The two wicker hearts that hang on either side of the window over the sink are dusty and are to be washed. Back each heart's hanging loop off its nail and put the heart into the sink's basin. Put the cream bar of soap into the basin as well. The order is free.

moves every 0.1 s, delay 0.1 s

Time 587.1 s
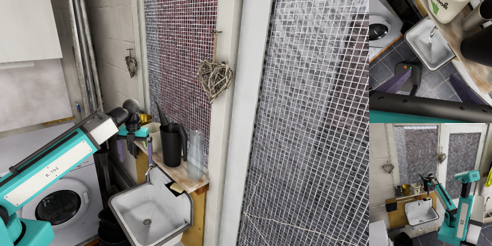C525 R442656472500600500599500485128e424596457

hold
R497496506501500498500
R493489515503500495500
R489481526505499491500
R485475535506499488500
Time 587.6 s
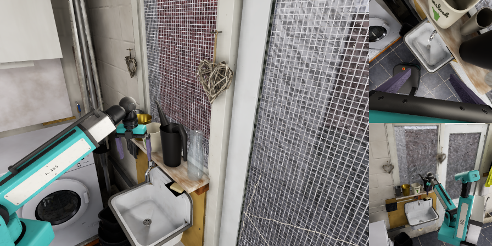C525 R440653477505600503599495485128e421594458

R482472541507499486500
R481470544508498486500
R482469544509498486500
R483469544509498486500
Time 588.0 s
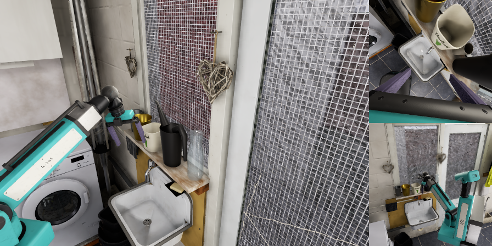C525 R432641494525596514596477486128e403586466

R483469544508498485500
R483468545508498485500
R485468546508498486500
R486468546508498486500
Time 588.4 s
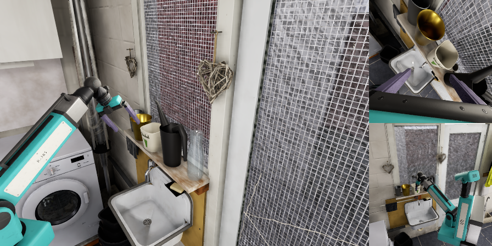C525 R424625516547584527588456484128e382579478

R487467547509498486500
R488467547509498486500
R489467547508497486500
R490467547508497486500
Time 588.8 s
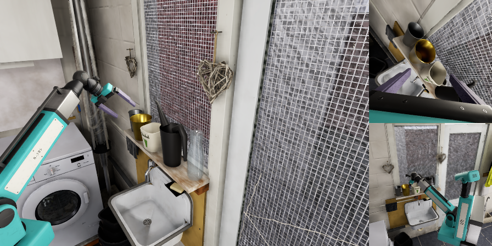C525 R419613534561571536579442481128e372576486

R490467548508497486500
R490467548508497486500
R490466548508497485500
R490466547508497485500
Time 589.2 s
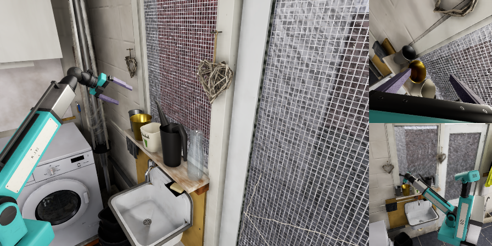C525 R414598554572552546566429476128e361574499

R490466547509497486500
R491466547509497486500
R490466547508497486500
R489466547508497485500
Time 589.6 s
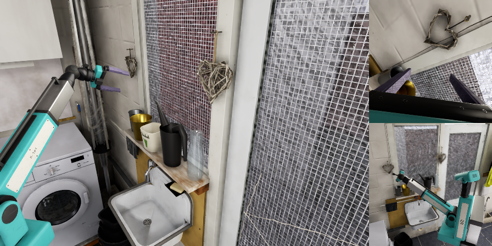C525 R410583575579530554551420469128e353574513

R490467546508497486500
R491469544507497487500
R492473536506498488500
R493480527505498491500
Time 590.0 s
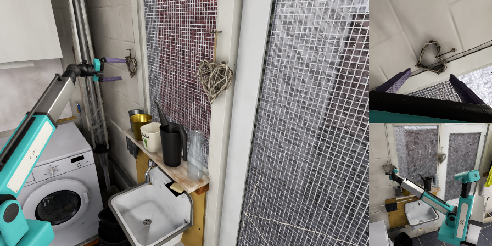C525 R405568596581506559534415461128e347574532

R496488516503498495500
hold
R500499500501500499500
hold
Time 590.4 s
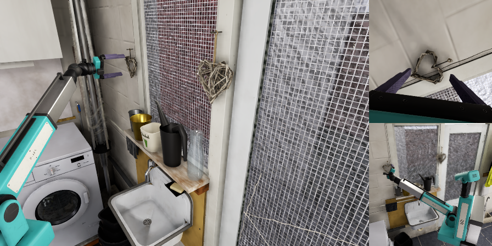C525 R404565600580500560531414459128e346575535

hold
R501500501
R506501507
R511503514
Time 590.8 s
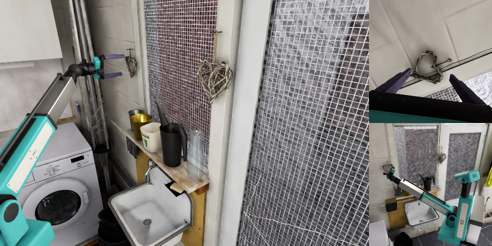C525 R404565600580500560531414458128e346575535

R515504518
R516503518
R516501515
R515500512
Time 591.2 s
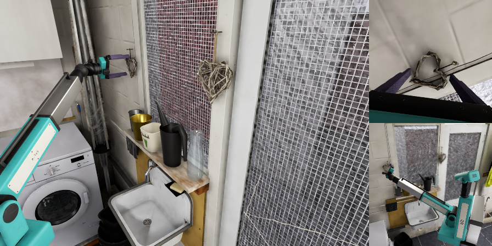C525 R411566608580500560531414458128e351576542

R514500510
R511500508
R506499504
R502499501
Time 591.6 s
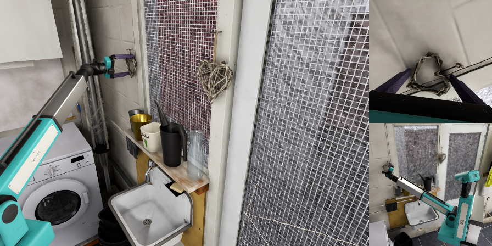C525 R416566612580500560531414458128e357576547

hold
R500500500500500500460
R500500500500500500460
R500500500500500500460
hold
R500500500500500500460
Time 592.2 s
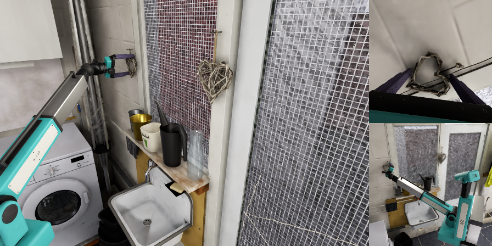C525 R416566612580500560531414458122e357576547

R500499500500500500490
R500499500500500500490
R500500500500500500490
R500500500
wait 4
R493499502503500506500
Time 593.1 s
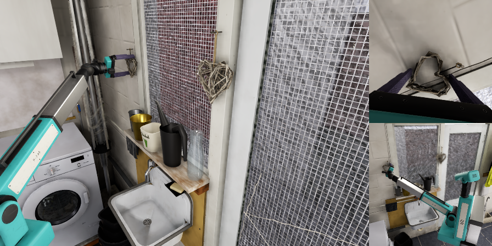C525 R416566612580500560531414458121e357576547

R485498503507500513500
R482496503508499515500
R483497503508499515500
R485497503508498515500
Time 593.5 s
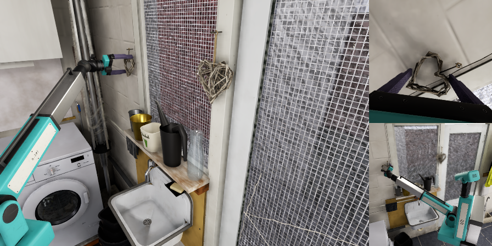C525 R411565613579507560543423452121e353570547

R484496504508498515500
R485495504508497515500
R486494505509497514500
R488493504509497514500
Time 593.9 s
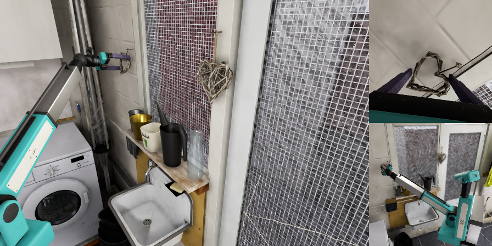C525 R404564614575517564560442446121e350563547

R488492504509496514500
R489492503509495514500
R489491503509495514500
R490490503509495514500
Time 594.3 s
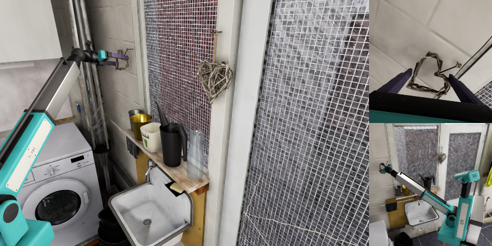C525 R399561616567524571574464443121e351556544

R490491502508495513500
R492493498505494511500
R492493496502492509500
R493494494500492508500
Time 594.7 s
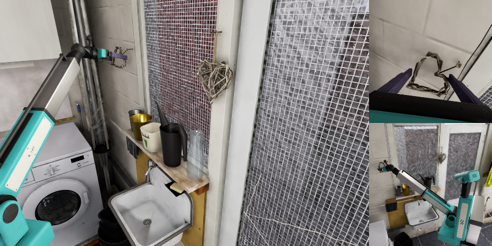C525 R395557616554528580584487448121e355549538

R493494495500492508500
R494494495500492508500
R495495495500493507500
R495495495500493506500
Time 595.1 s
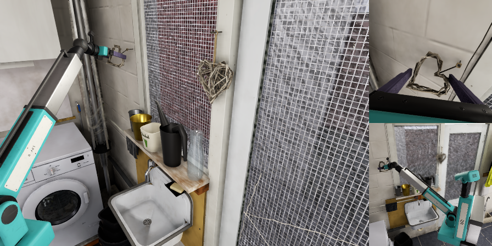C525 R392555614541534585590497458121e360544534

R496495494500493506500
R496495493499493506500
R496496493498492505500
R497497493497493504500
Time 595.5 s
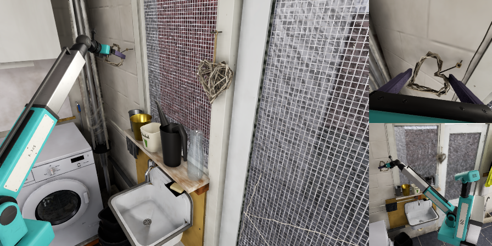C525 R390553612528538588595505468121e367540530

R497497493497493504500
R498497493497493504500
R498497493497493504500
R498497493497493504500
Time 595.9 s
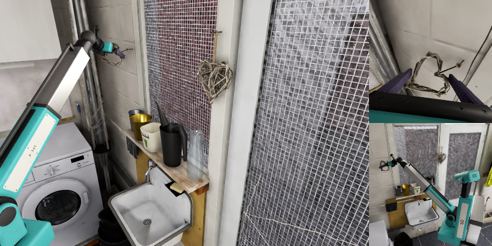C525 R389552609515543589597510479121e374536527

R499496493497494504500
R499496493497494504500
R499496493497493504500
R500496493497493504500
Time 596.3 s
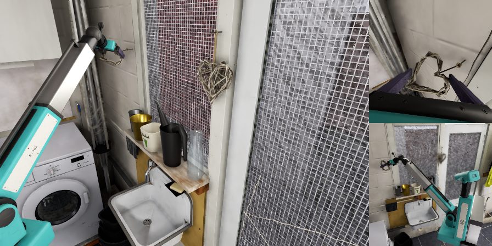C525 R389550606502548588598516489121e381531525

R500496493497494504500
R500496493497493504500
R501496493497492504500
R502495493497493505500
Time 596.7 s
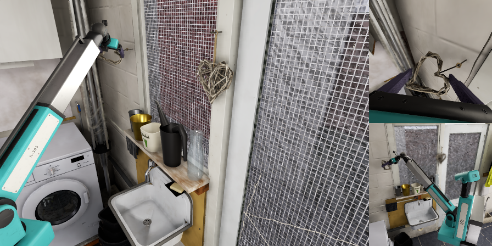C525 R389548603490552585598521499121e389527525

R502495493497493504500
R502495493497494503500
R503494493498496502500
R503494493499497502500
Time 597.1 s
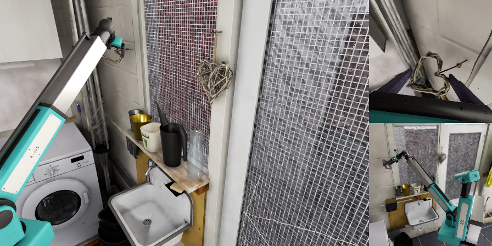C525 R390546599477555580596527508121e398522524

R502495493499497502500
hold
R501499499
hold
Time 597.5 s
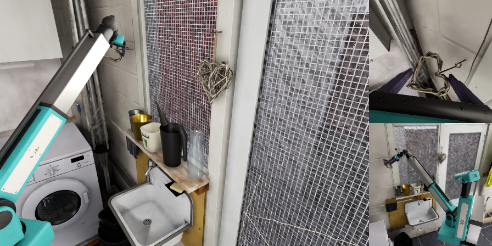C525 R390544597473555579595530511121e401521524

hold
R500498491
R498500482499499499500
R499515475498497498500
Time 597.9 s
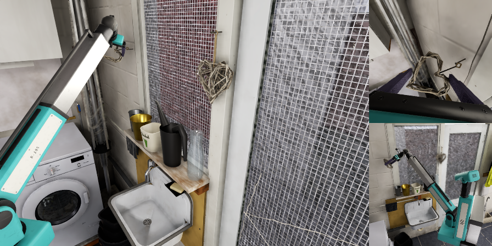C525 R390544594474556579595529511121e401521522

R500533473497496497500
R501544471497495496500
R501546469496494495500
R502547468496493495500
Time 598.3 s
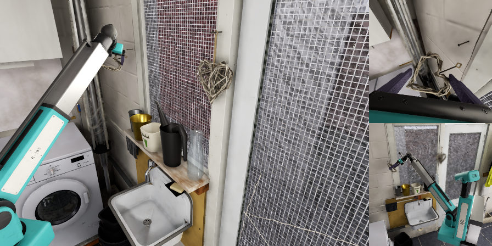C525 R391559582472560575596525516121e401530513

R502547469496494496500
R502547469495494496500
R502547468495494495500
R502547468496494495500
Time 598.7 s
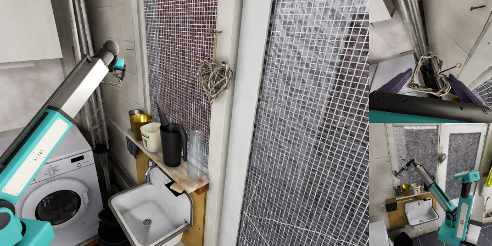C525 R392582567469567568595519525121e403549501

R502547469496494496500
R503547469495494496500
R503547469495494495500
R503548469496494495500
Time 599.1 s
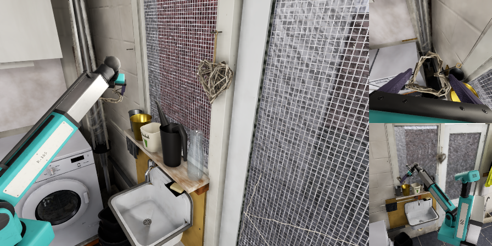C525 R393600555468572562594515532121e404561494

R504547469496495496500
R504547470495495496500
R504547470495494495500
R506548471495494495500
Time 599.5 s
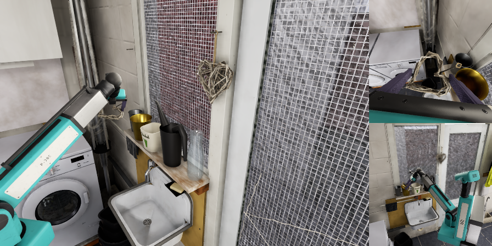C525 R394621542468577555592511539121e404577486

R506548471496494496500
R506548472496495496500
R507549472495495495500
R508549472495495495500
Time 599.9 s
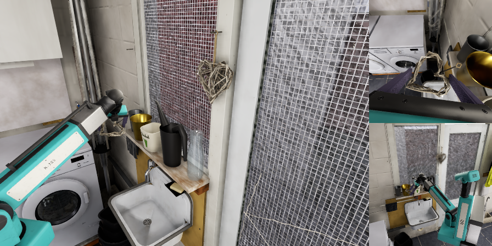C525 R397645528469583547588507547121e405596476

R509548473495495496500
R510549474495495496500
R511549475495495496500
R511549475495495495500
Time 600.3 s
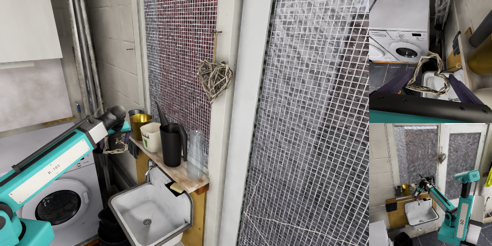C525 R401664518470587540585505552121e407608472

R512549476495495495500
R512549477495495496500
R514549477495496496500
R515550478495496495500
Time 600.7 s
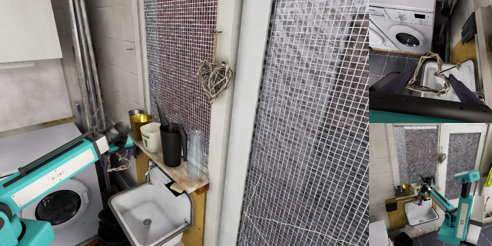C525 R406685508473591532581504558121e409624467

R516550479495496495500
R517549481495496495500
R518549482495496495500
R519549484495496495500
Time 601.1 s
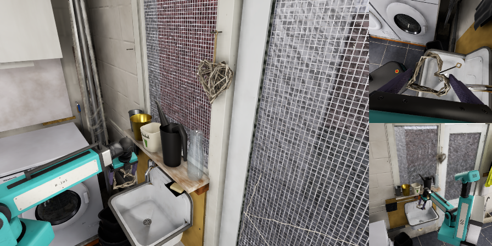C525 R414707499478594524578502563121e412640464

R521549485495497496500
R523549487495497496500
R525548489496497495500
R527548492496498495500
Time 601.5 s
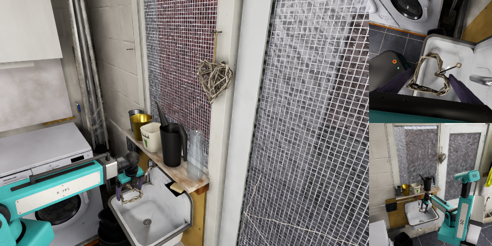C525 R423729493482597516574502567121e417656464

R528547494496498495500
R528547495496498495500
R528548495496499495500
R526548494497500495500
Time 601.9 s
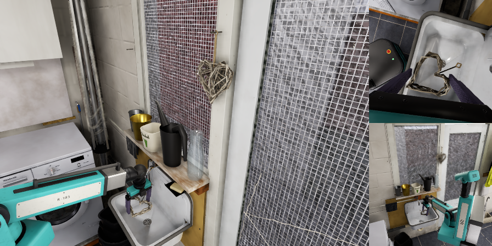C525 R436753490489599510572501569121e427677467

R524549494497500495500
R521550492497500495500
R518551490497501495500
R515551488497502495500
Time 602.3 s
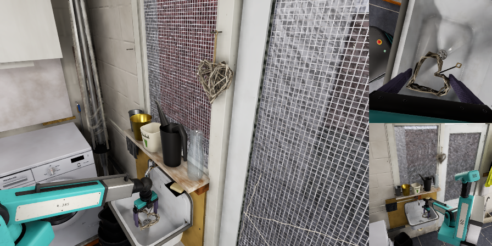C525 R445772487495600506572500569121e431691468

R512550487497501496500
R508544490498501497500
R505537494
R502527497
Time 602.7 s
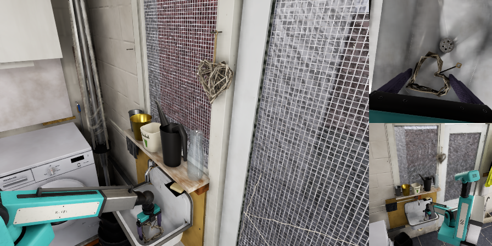C525 R450793483500600503574498568121e433709466

R500518499
R500508500
R500502500
hold
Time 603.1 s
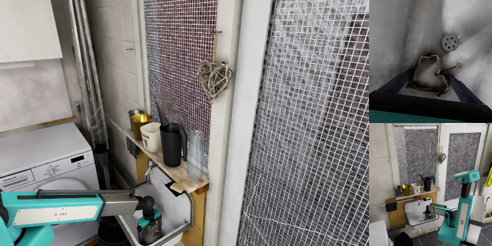C525 R450800482500600503574498568121e433717466

hold
R500499500500500499510
hold
R500500500500500500500
hold
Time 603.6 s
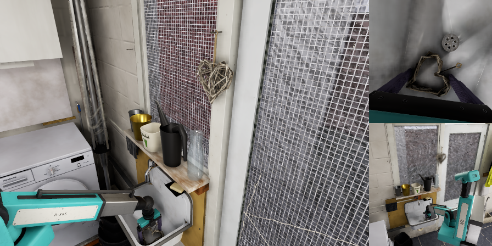C525 R450800482501600503574497568125e433717466

hold
hold
R500489501
R500477500500500500497
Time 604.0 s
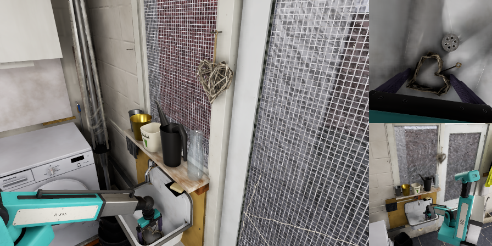C525 R450799482501600503574498568128e433717466

R503465498502501501500
R507458495505501502492
R511453492509502502500
R514451489511503503494
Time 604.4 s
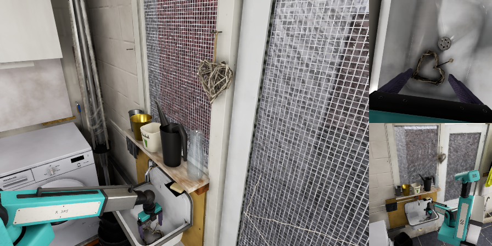C525 R452783481499600508574495567120e434705463

R514450487512503504500
R514450486512503504494
R511450485512504503500
R509449484513504503495
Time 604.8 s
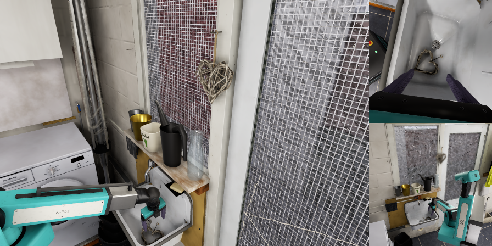C525 R458761475495597526578488561108e441688447

R508449483513504503500
R507450482512503503494
R506450481512503503500
R505449481512504503494
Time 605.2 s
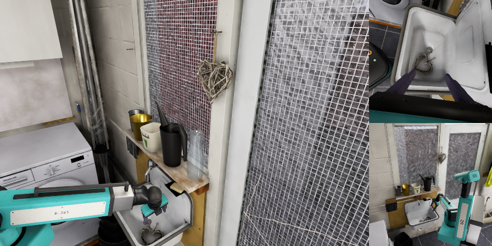C525 R461739467493590543582481554097e444672430

R505449481512504503500
R504449481513504503495
R504449481513504503500
R505449481512504503494
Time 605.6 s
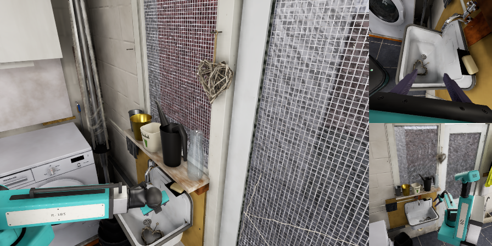C525 R463717459493580560586475544086e445659413

R505448482512504503500
R505448482513504502494
R506447483513505502500
R508447484513505502494
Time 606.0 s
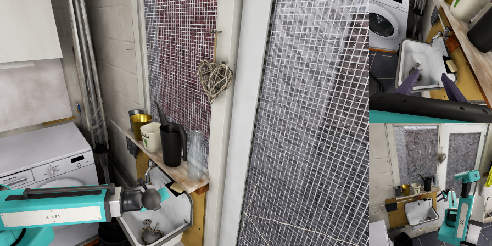C525 R466694450495567574589470534074e445647398

R509446486513505502500
R510446487513506501494
R511445489513506501500
R512445490513507501494
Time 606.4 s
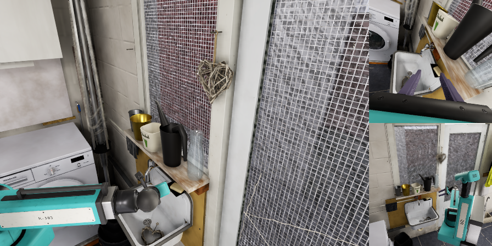C525 R469670444500553585592467520062e444637385

R513444491513507501500
R514444492513508500494
R515444494514509500500
R516443495514509500495
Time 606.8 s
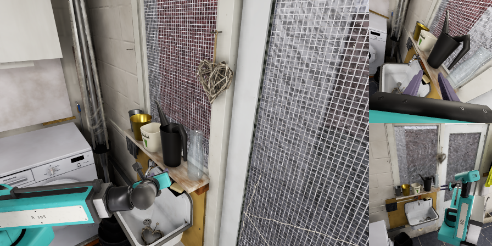C525 R475646440510536593594465504050e444626377

R517443496514509499500
R518444498514509499497
R519444500513510500500
R520443501513510500500
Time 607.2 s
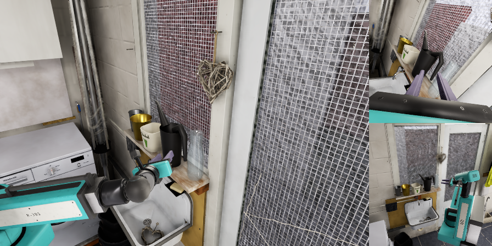C525 R482622439523518596592465485042e442617374

R520443501514510499500
R520444502514510499500
R521445504513510499500
R522445505513510499497
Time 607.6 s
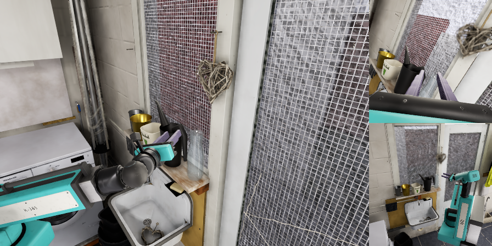C525 R490597439536500593589469465042e441607375

R522445505513510499497
R522445505513511499500
R522445506513511498500
R523446507513510498500
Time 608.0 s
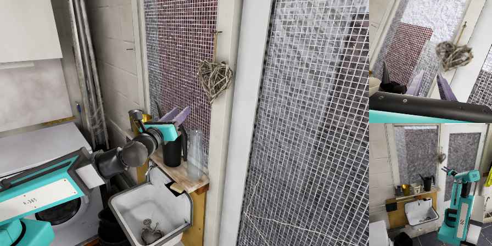C525 R500571441551481584580476445039e442595383

R523446507513510499500
R523446507513510499500
R522447507513510499500
R522447507513511499500
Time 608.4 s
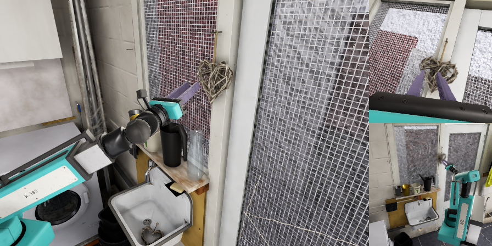C525 R509548444562466571571487431039e444583392

R521450506513510499500
R519454506512509499500
R516464505509507499500
R511474504506505499500
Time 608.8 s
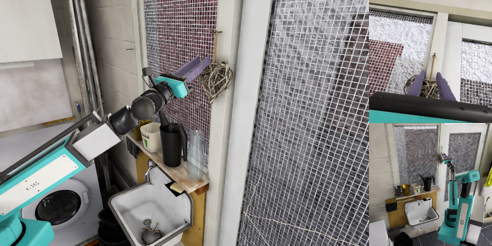C525 R517530446569456557563497422039e447575401

R505486501504503499500
hold
R500500500
hold
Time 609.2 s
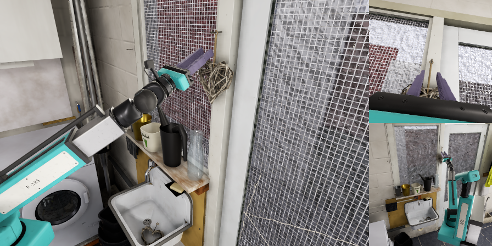C525 R519525447571453553560500420039e449571406

R501500501
R505497505
R510494508
R513492510
R514492511
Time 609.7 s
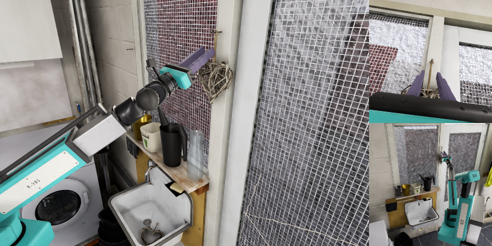C525 R522523449571453553560500420039e452569408

R513492510
R511492509
R509493507
R508495505
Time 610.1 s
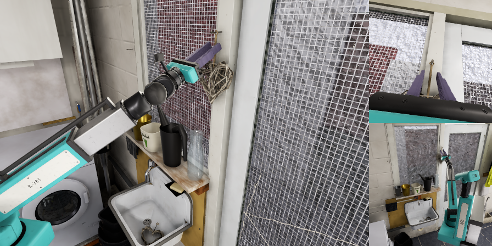C525 R526520453571453553560500420039e456566411

R505497503
hold
hold
R499500500500500500461
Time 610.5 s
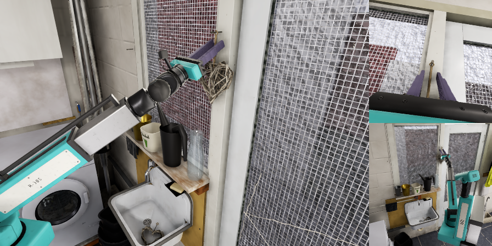C525 R529518454571453553560500420039e458565412

hold
hold
hold
hold
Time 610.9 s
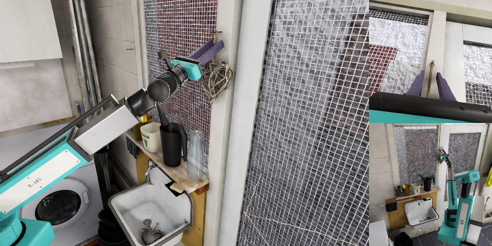C525 R528518454571453553560500420035e458565412

hold
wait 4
R500499500
R500498500500500501500
R497498499502500505500
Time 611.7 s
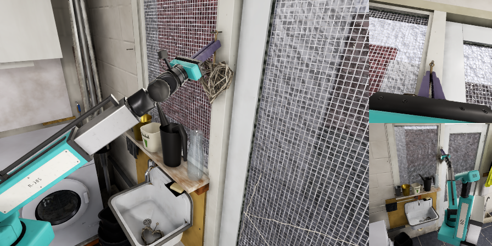C525 R528518454571453553560500420007e458565412

R493499499504500508500
R491500499506500510500
R491499499506500511500
R492499499506499512500
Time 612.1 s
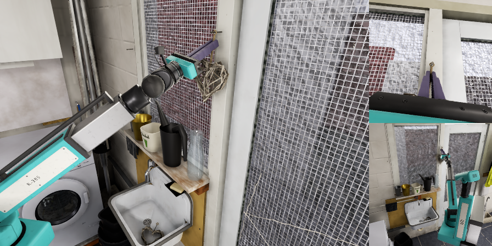C525 R526518454575458550559510420007e453562413

R492499499507498513500
R493499499508498514500
R493499500509498515500
R493499501509498515500
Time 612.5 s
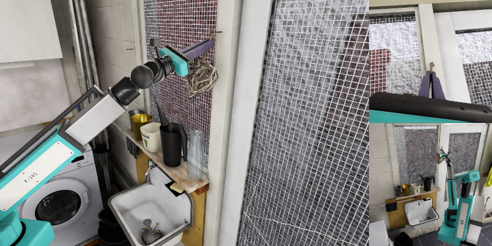C525 R523518453581468548557529423007e447555414

R494499501509497515500
R495498500509496515500
R495497500509496515500
R495497501510496515500
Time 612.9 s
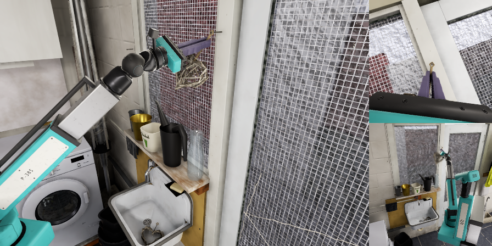C525 R520517453585480549551551431007e442547414

R495497501510496514500
R495496500509495513500
R495497499506493513500
R495497498503491512500
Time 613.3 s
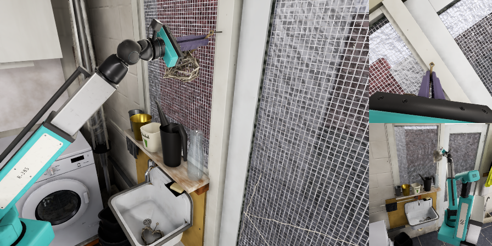C525 R518516454585492553542570443007e441539412

R496497497501490511500
R496498497500490510500
R496498497500490510500
R497498496500490509500
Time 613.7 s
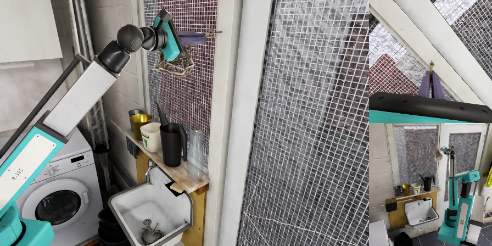C525 R516515453576506564537578450007e446529405

R497498496499490508500
R497498496498490507500
R497498496497490506500
R498498495496490506500
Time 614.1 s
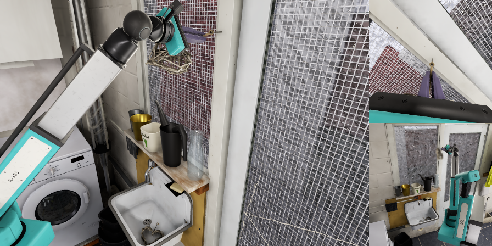C525 R515514452564516575534582454007e453521397

R498498495496491506500
R498498495496491505500
R499498495496490505500
R499497495496490506500
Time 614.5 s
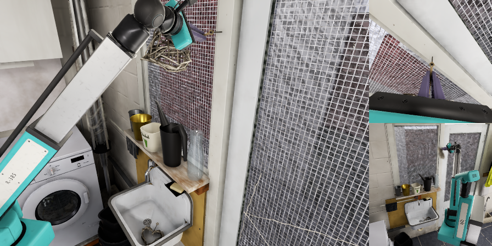C525 R514514451550526583534582454007e462514391

R500497495496491506500
R501497494497492505500
R502496495497494503500
R503496495498496502500
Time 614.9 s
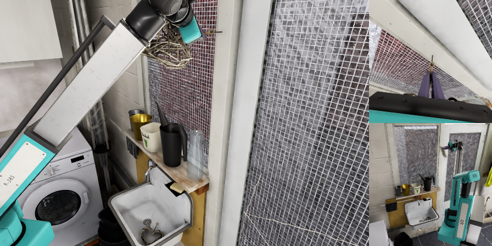C525 R514512448535534587534582454007e472506387

R502495495499497502500
R502496496
hold
hold
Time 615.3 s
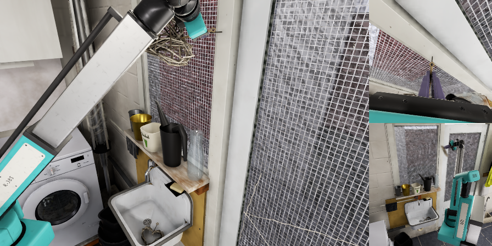C525 R515511446531537588534582454007e476503385

R497499493499500501500
R494502488
R486517492496502502500
R478535502493504503500
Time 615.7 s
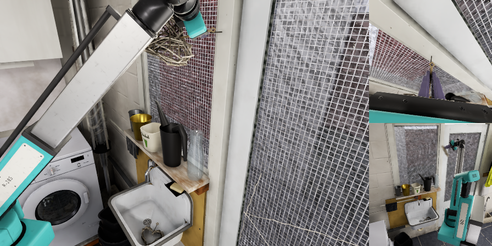C525 R514511443530538587533582453007e476502382

R474546508492505504500
R473549508491505505500
R473550506491505505500
R473550507491505504500
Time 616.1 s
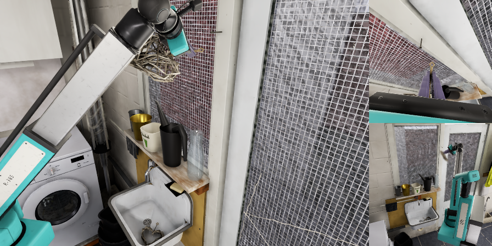C525 R503532445535550579525577441007e459516390

R473549509491505504500
R474549509490506505500
R474549509490506505500
R474549510491505505500
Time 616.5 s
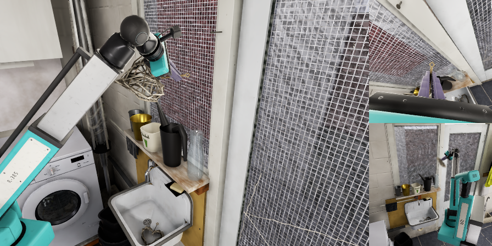C525 R493551448538560570516570431007e449526397

R474550510491505504500
R475550510491505504500
R476549512491505504500
R477549513491505505500
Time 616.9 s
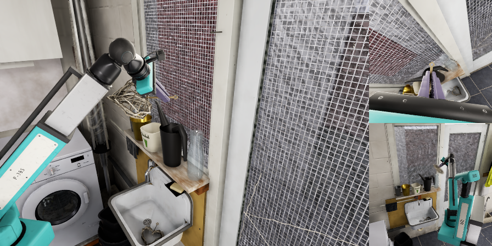C525 R480575453540572557506560420007e434544410

R478550513491505504500
R478550514492506504500
R479549515492506504500
R481549516491505504500
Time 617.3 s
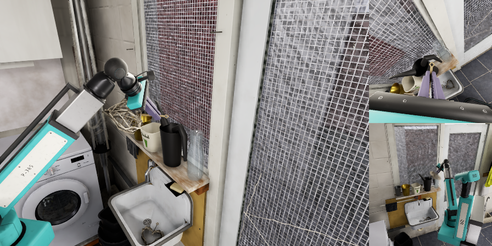C525 R470597459540581544495549413007e424559423

R482550516492505503500
R483549517492505503500
R483549517492505503500
R484550518493505503500
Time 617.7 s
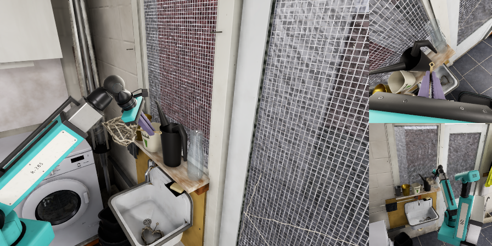C525 R464616465540586532488539409007e419571433

R485550518493505502500
R485549518493505502500
R485549518494504502500
R487550518494504501500
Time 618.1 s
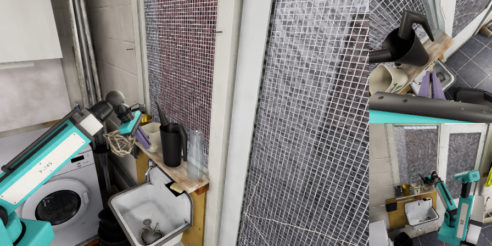C525 R456641474539590517478527406007e411592449

R487550517495504500500
R487550517495504500500
R487550517496504500500
R488550517496504499500
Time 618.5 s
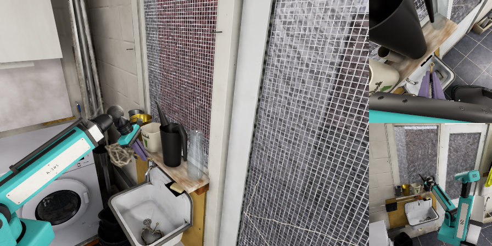C525 R451663481541591507472519406007e406610460

R489550515497503498500
R490550515498502497500
R490550515498502497500
R491551515499502497500
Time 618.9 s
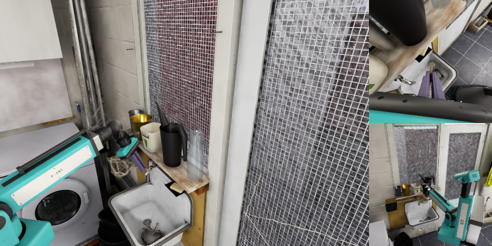C525 R446685488545589500469516406007e399629469

R492552514500501496500
R493552513500501495500
R495551514500500495500
R497551514501499495500
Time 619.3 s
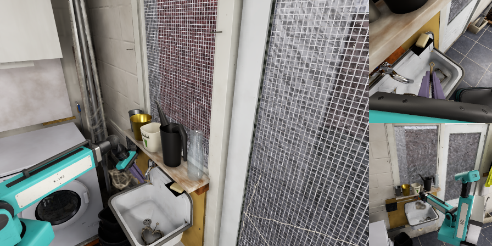C525 R443705493551586498468517407007e395645473

R500552515501499495500
R501552516501498495500
R503551517500498496500
R505551517500497497500
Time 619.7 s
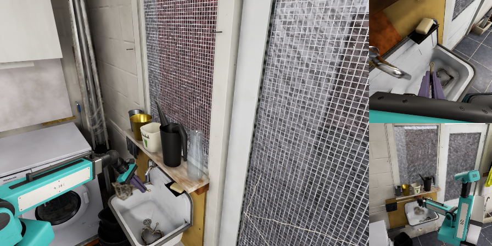C525 R443728500558581499471520407007e391666479

R508551518499496498500
R509551518498496499500
R511550518497495501500
R511551517496493503500
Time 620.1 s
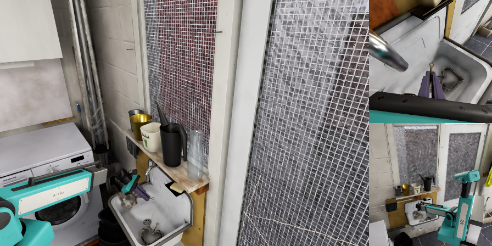C525 R447754509561579501477519405007e394692489

R511552516494492505500
R511552515493490506500
R511552514493489507500
R510551512493490508500
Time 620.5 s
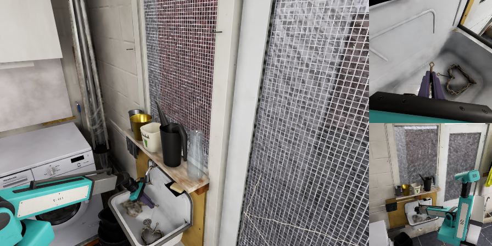C525 R451774515557582500487510401007e400705495

R507546509494492507500
R503539506496494504500
R501527503498497502500
R500518500
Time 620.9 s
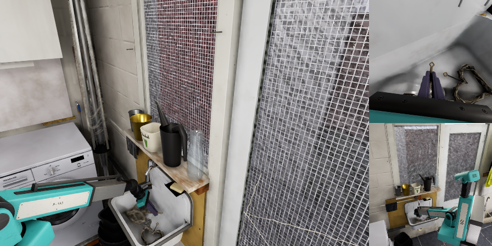C525 R455794519550587500499500400007e408721501

R500508500
R500502500
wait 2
R500500500500500500525
hold
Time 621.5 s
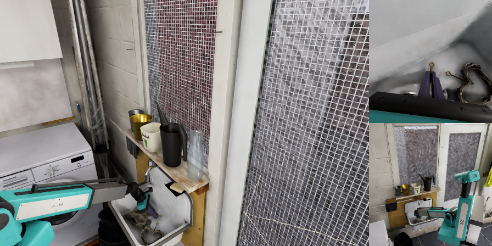C525 R455799519549587499499500400007e409725501

hold
hold
hold
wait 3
R497490500500500500482
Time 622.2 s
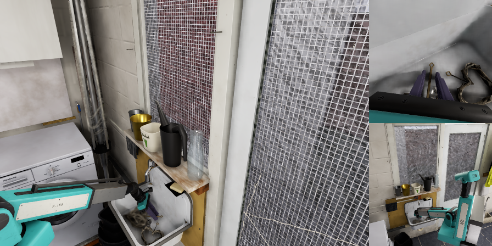C525 R455799519549587499499500400032e409725501

R495479499500500500505
R495469494501498500500
R499464488502495499519
R507464477503491498500
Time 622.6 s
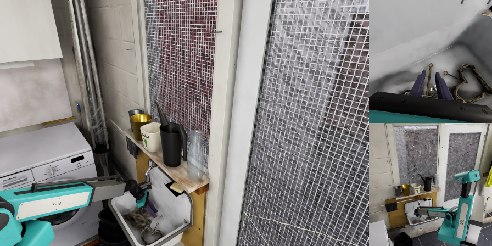C525 R453789517549587501502501400038e407714496

R515467468504487497516
R518467464504485497500
R519465465503485498514
R519463468502485498500
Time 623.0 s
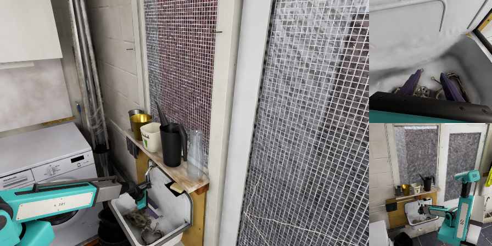C525 R459774504551585516521506402075e411701472

R519461470502485498513
R519459472502486498500
R519458474501486498510
R519457476500485497500
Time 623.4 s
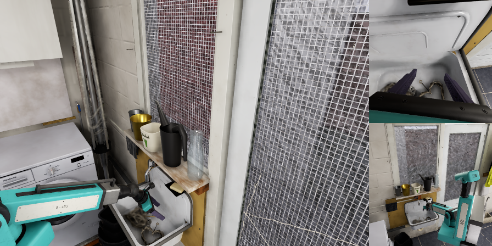C525 R468756491548583530542508410101e418687453

R519456477501485497500
R518455480501486497500
R518453483501486496500
R517451488502485494500
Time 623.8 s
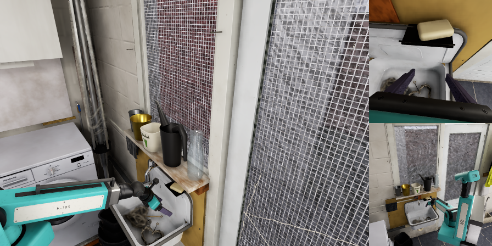C525 R475739483544581540559508419102e424676441

R516450494503485493500
R514452502504486492500
R511455508504487491500
R507465509504490491500
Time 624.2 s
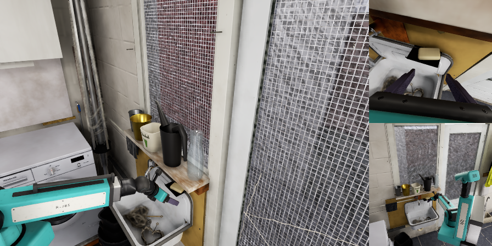C525 R481718480541575552575505435102e431661432

R504476507503494493500
R502488504502497497500
R501496502501499499500
hold
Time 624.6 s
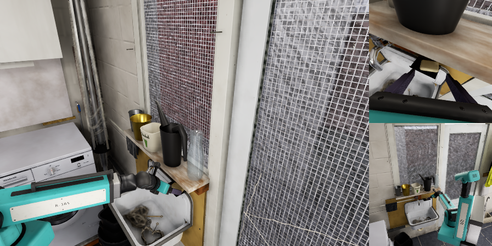C525 R484707483541569560582500443102e432656430

hold
R503505506502500499500
R507509512503500498500
R510511516504500497500
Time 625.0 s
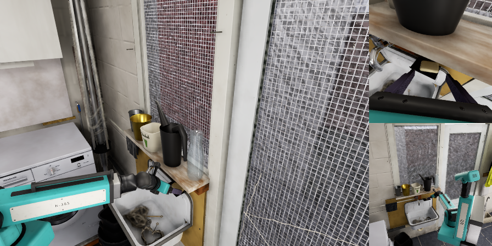C525 R484707484542567561582500443102e433657430

R511511517504500497500
R510511517504500497500
R510511516504500497500
R508509513504500497500
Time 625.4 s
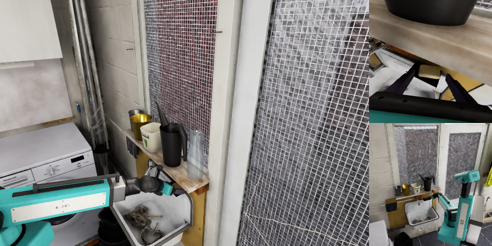C525 R489713492545561565582500443102e436666435

R506507510503500498500
R504503506
hold
R500500500
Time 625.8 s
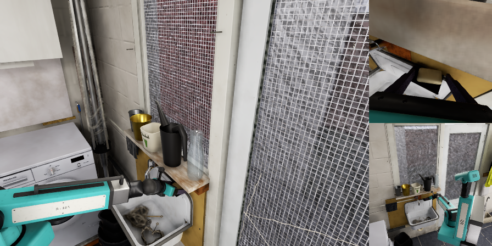C525 R491715495546558567582500443102e437669437

R499500500500500500460
R500500500500500500460
R500500500500500500460
hold
R500500500500500500460
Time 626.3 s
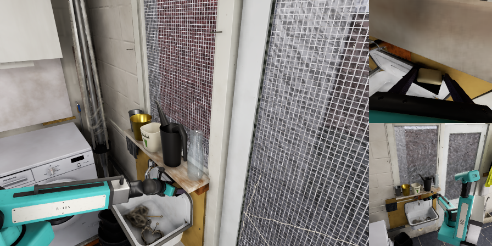C525 R491715495546558567582500443081e437669437

R500501500500500500490
R500500500500500500490
R500500500500500500490
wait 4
R498491498
R495483494499500501500
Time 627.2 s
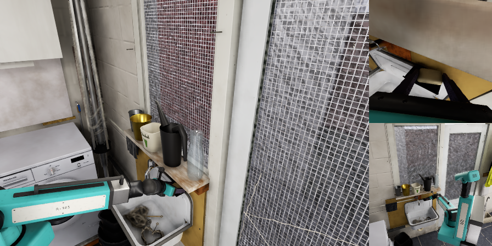C525 R491715495546558567582500443079e437669437

R486482480495500503500
R477485468492500506500
R475492469490500510500
R477501476489500513500
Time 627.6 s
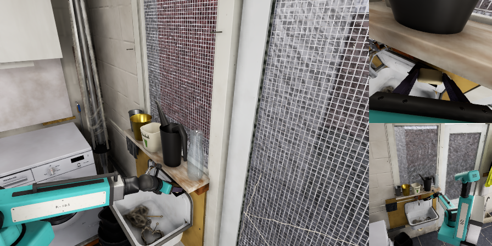C525 R486708487544564563582500443079e433660432

R479514484489501514500
R479525491490502514500
R483539499492504511500
R488550506494505507500
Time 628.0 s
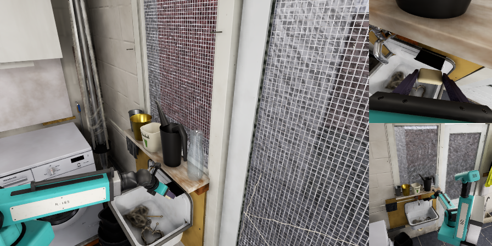C525 R476713479530580551581507441079e433655432

R494555510495506503500
R498554513497507501500
R501553514498506500500
R502553515498506499500
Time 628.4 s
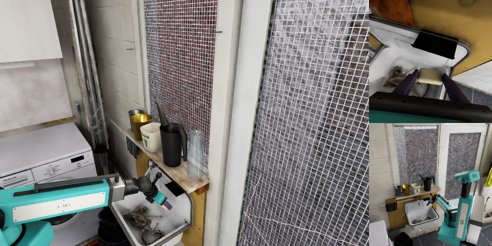C525 R473736483529585543575507434079e432671441

R503553515499506498500
R504552515499506497500
R504552515499506497500
R504552515499506498500
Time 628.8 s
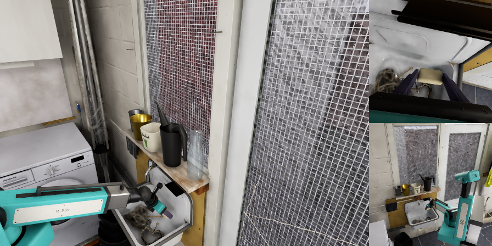C525 R474760490535585538569504427079e431690450

R504553516499506498500
R504551515499506498500
R503545511500504498500
R501538507500503498500
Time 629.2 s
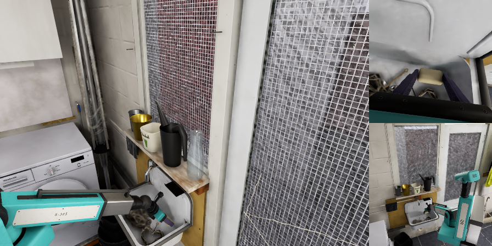C525 R476783497542585533561501421079e430711459

R500528503
R500518501
R500509499
hold
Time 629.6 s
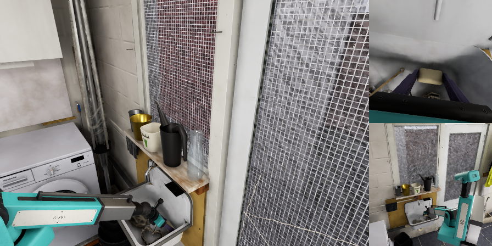C525 R476796499544584532559500420079e430724462

hold
hold
R500501500499500501519
hold
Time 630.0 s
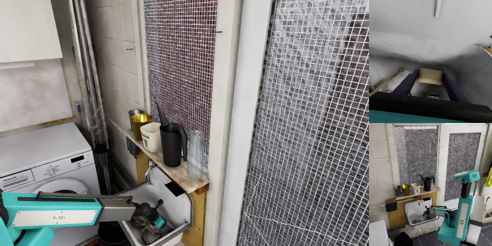C525 R476796498544584533559500420079e430724462

hold
hold
hold
hold
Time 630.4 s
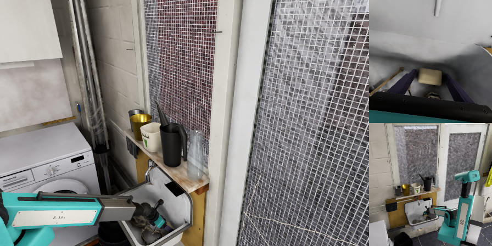C525 R476797498544584532559500420098e430724462

R499495499
R495487496
R490477493
R486469490
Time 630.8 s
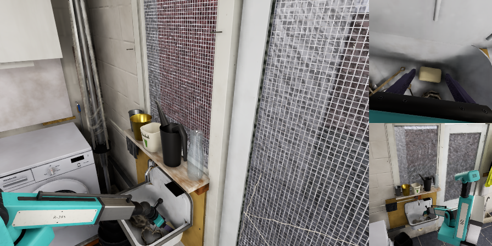C525 R475793497544584532559500420098e429722462

R483463488498500502508
R480459486497500505500
R478458484496500506515
R478457483495500507500
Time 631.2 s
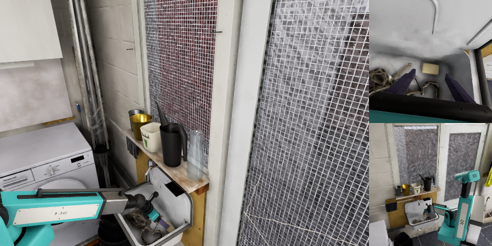C525 R466774491539588529559500420098e422701456

R478458484495500507523
R478458484495500507500
R479461485495500507505
R481466487495500506500
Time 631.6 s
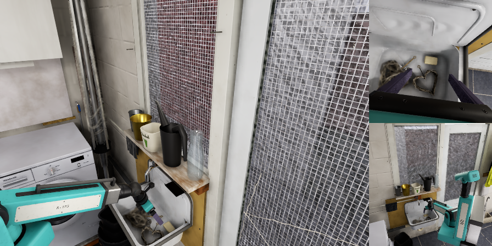C525 R457758484531592523559500420126e419686453

R486474490496500504500
R491482494498500503500
R495490497499500502500
R498496499
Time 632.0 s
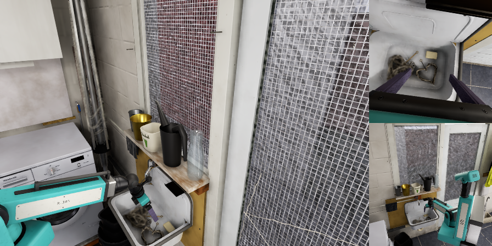C525 R452747480525595518559500420126e416674451

R499499500
R500500500
hold
hold
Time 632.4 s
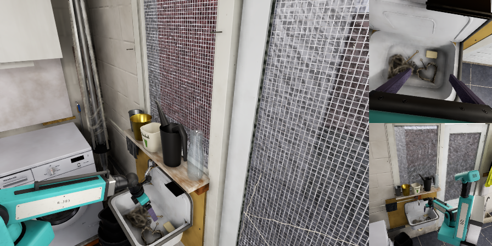C525 R452747480525595518559500420126e416673451

hold
hold
hold
hold
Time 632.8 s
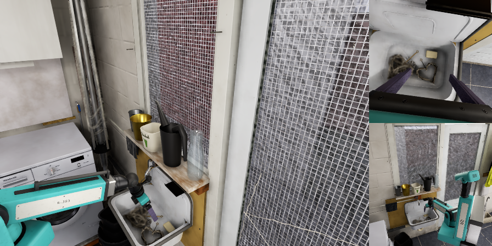C525 R452747480525595518559500420126e416673451

done
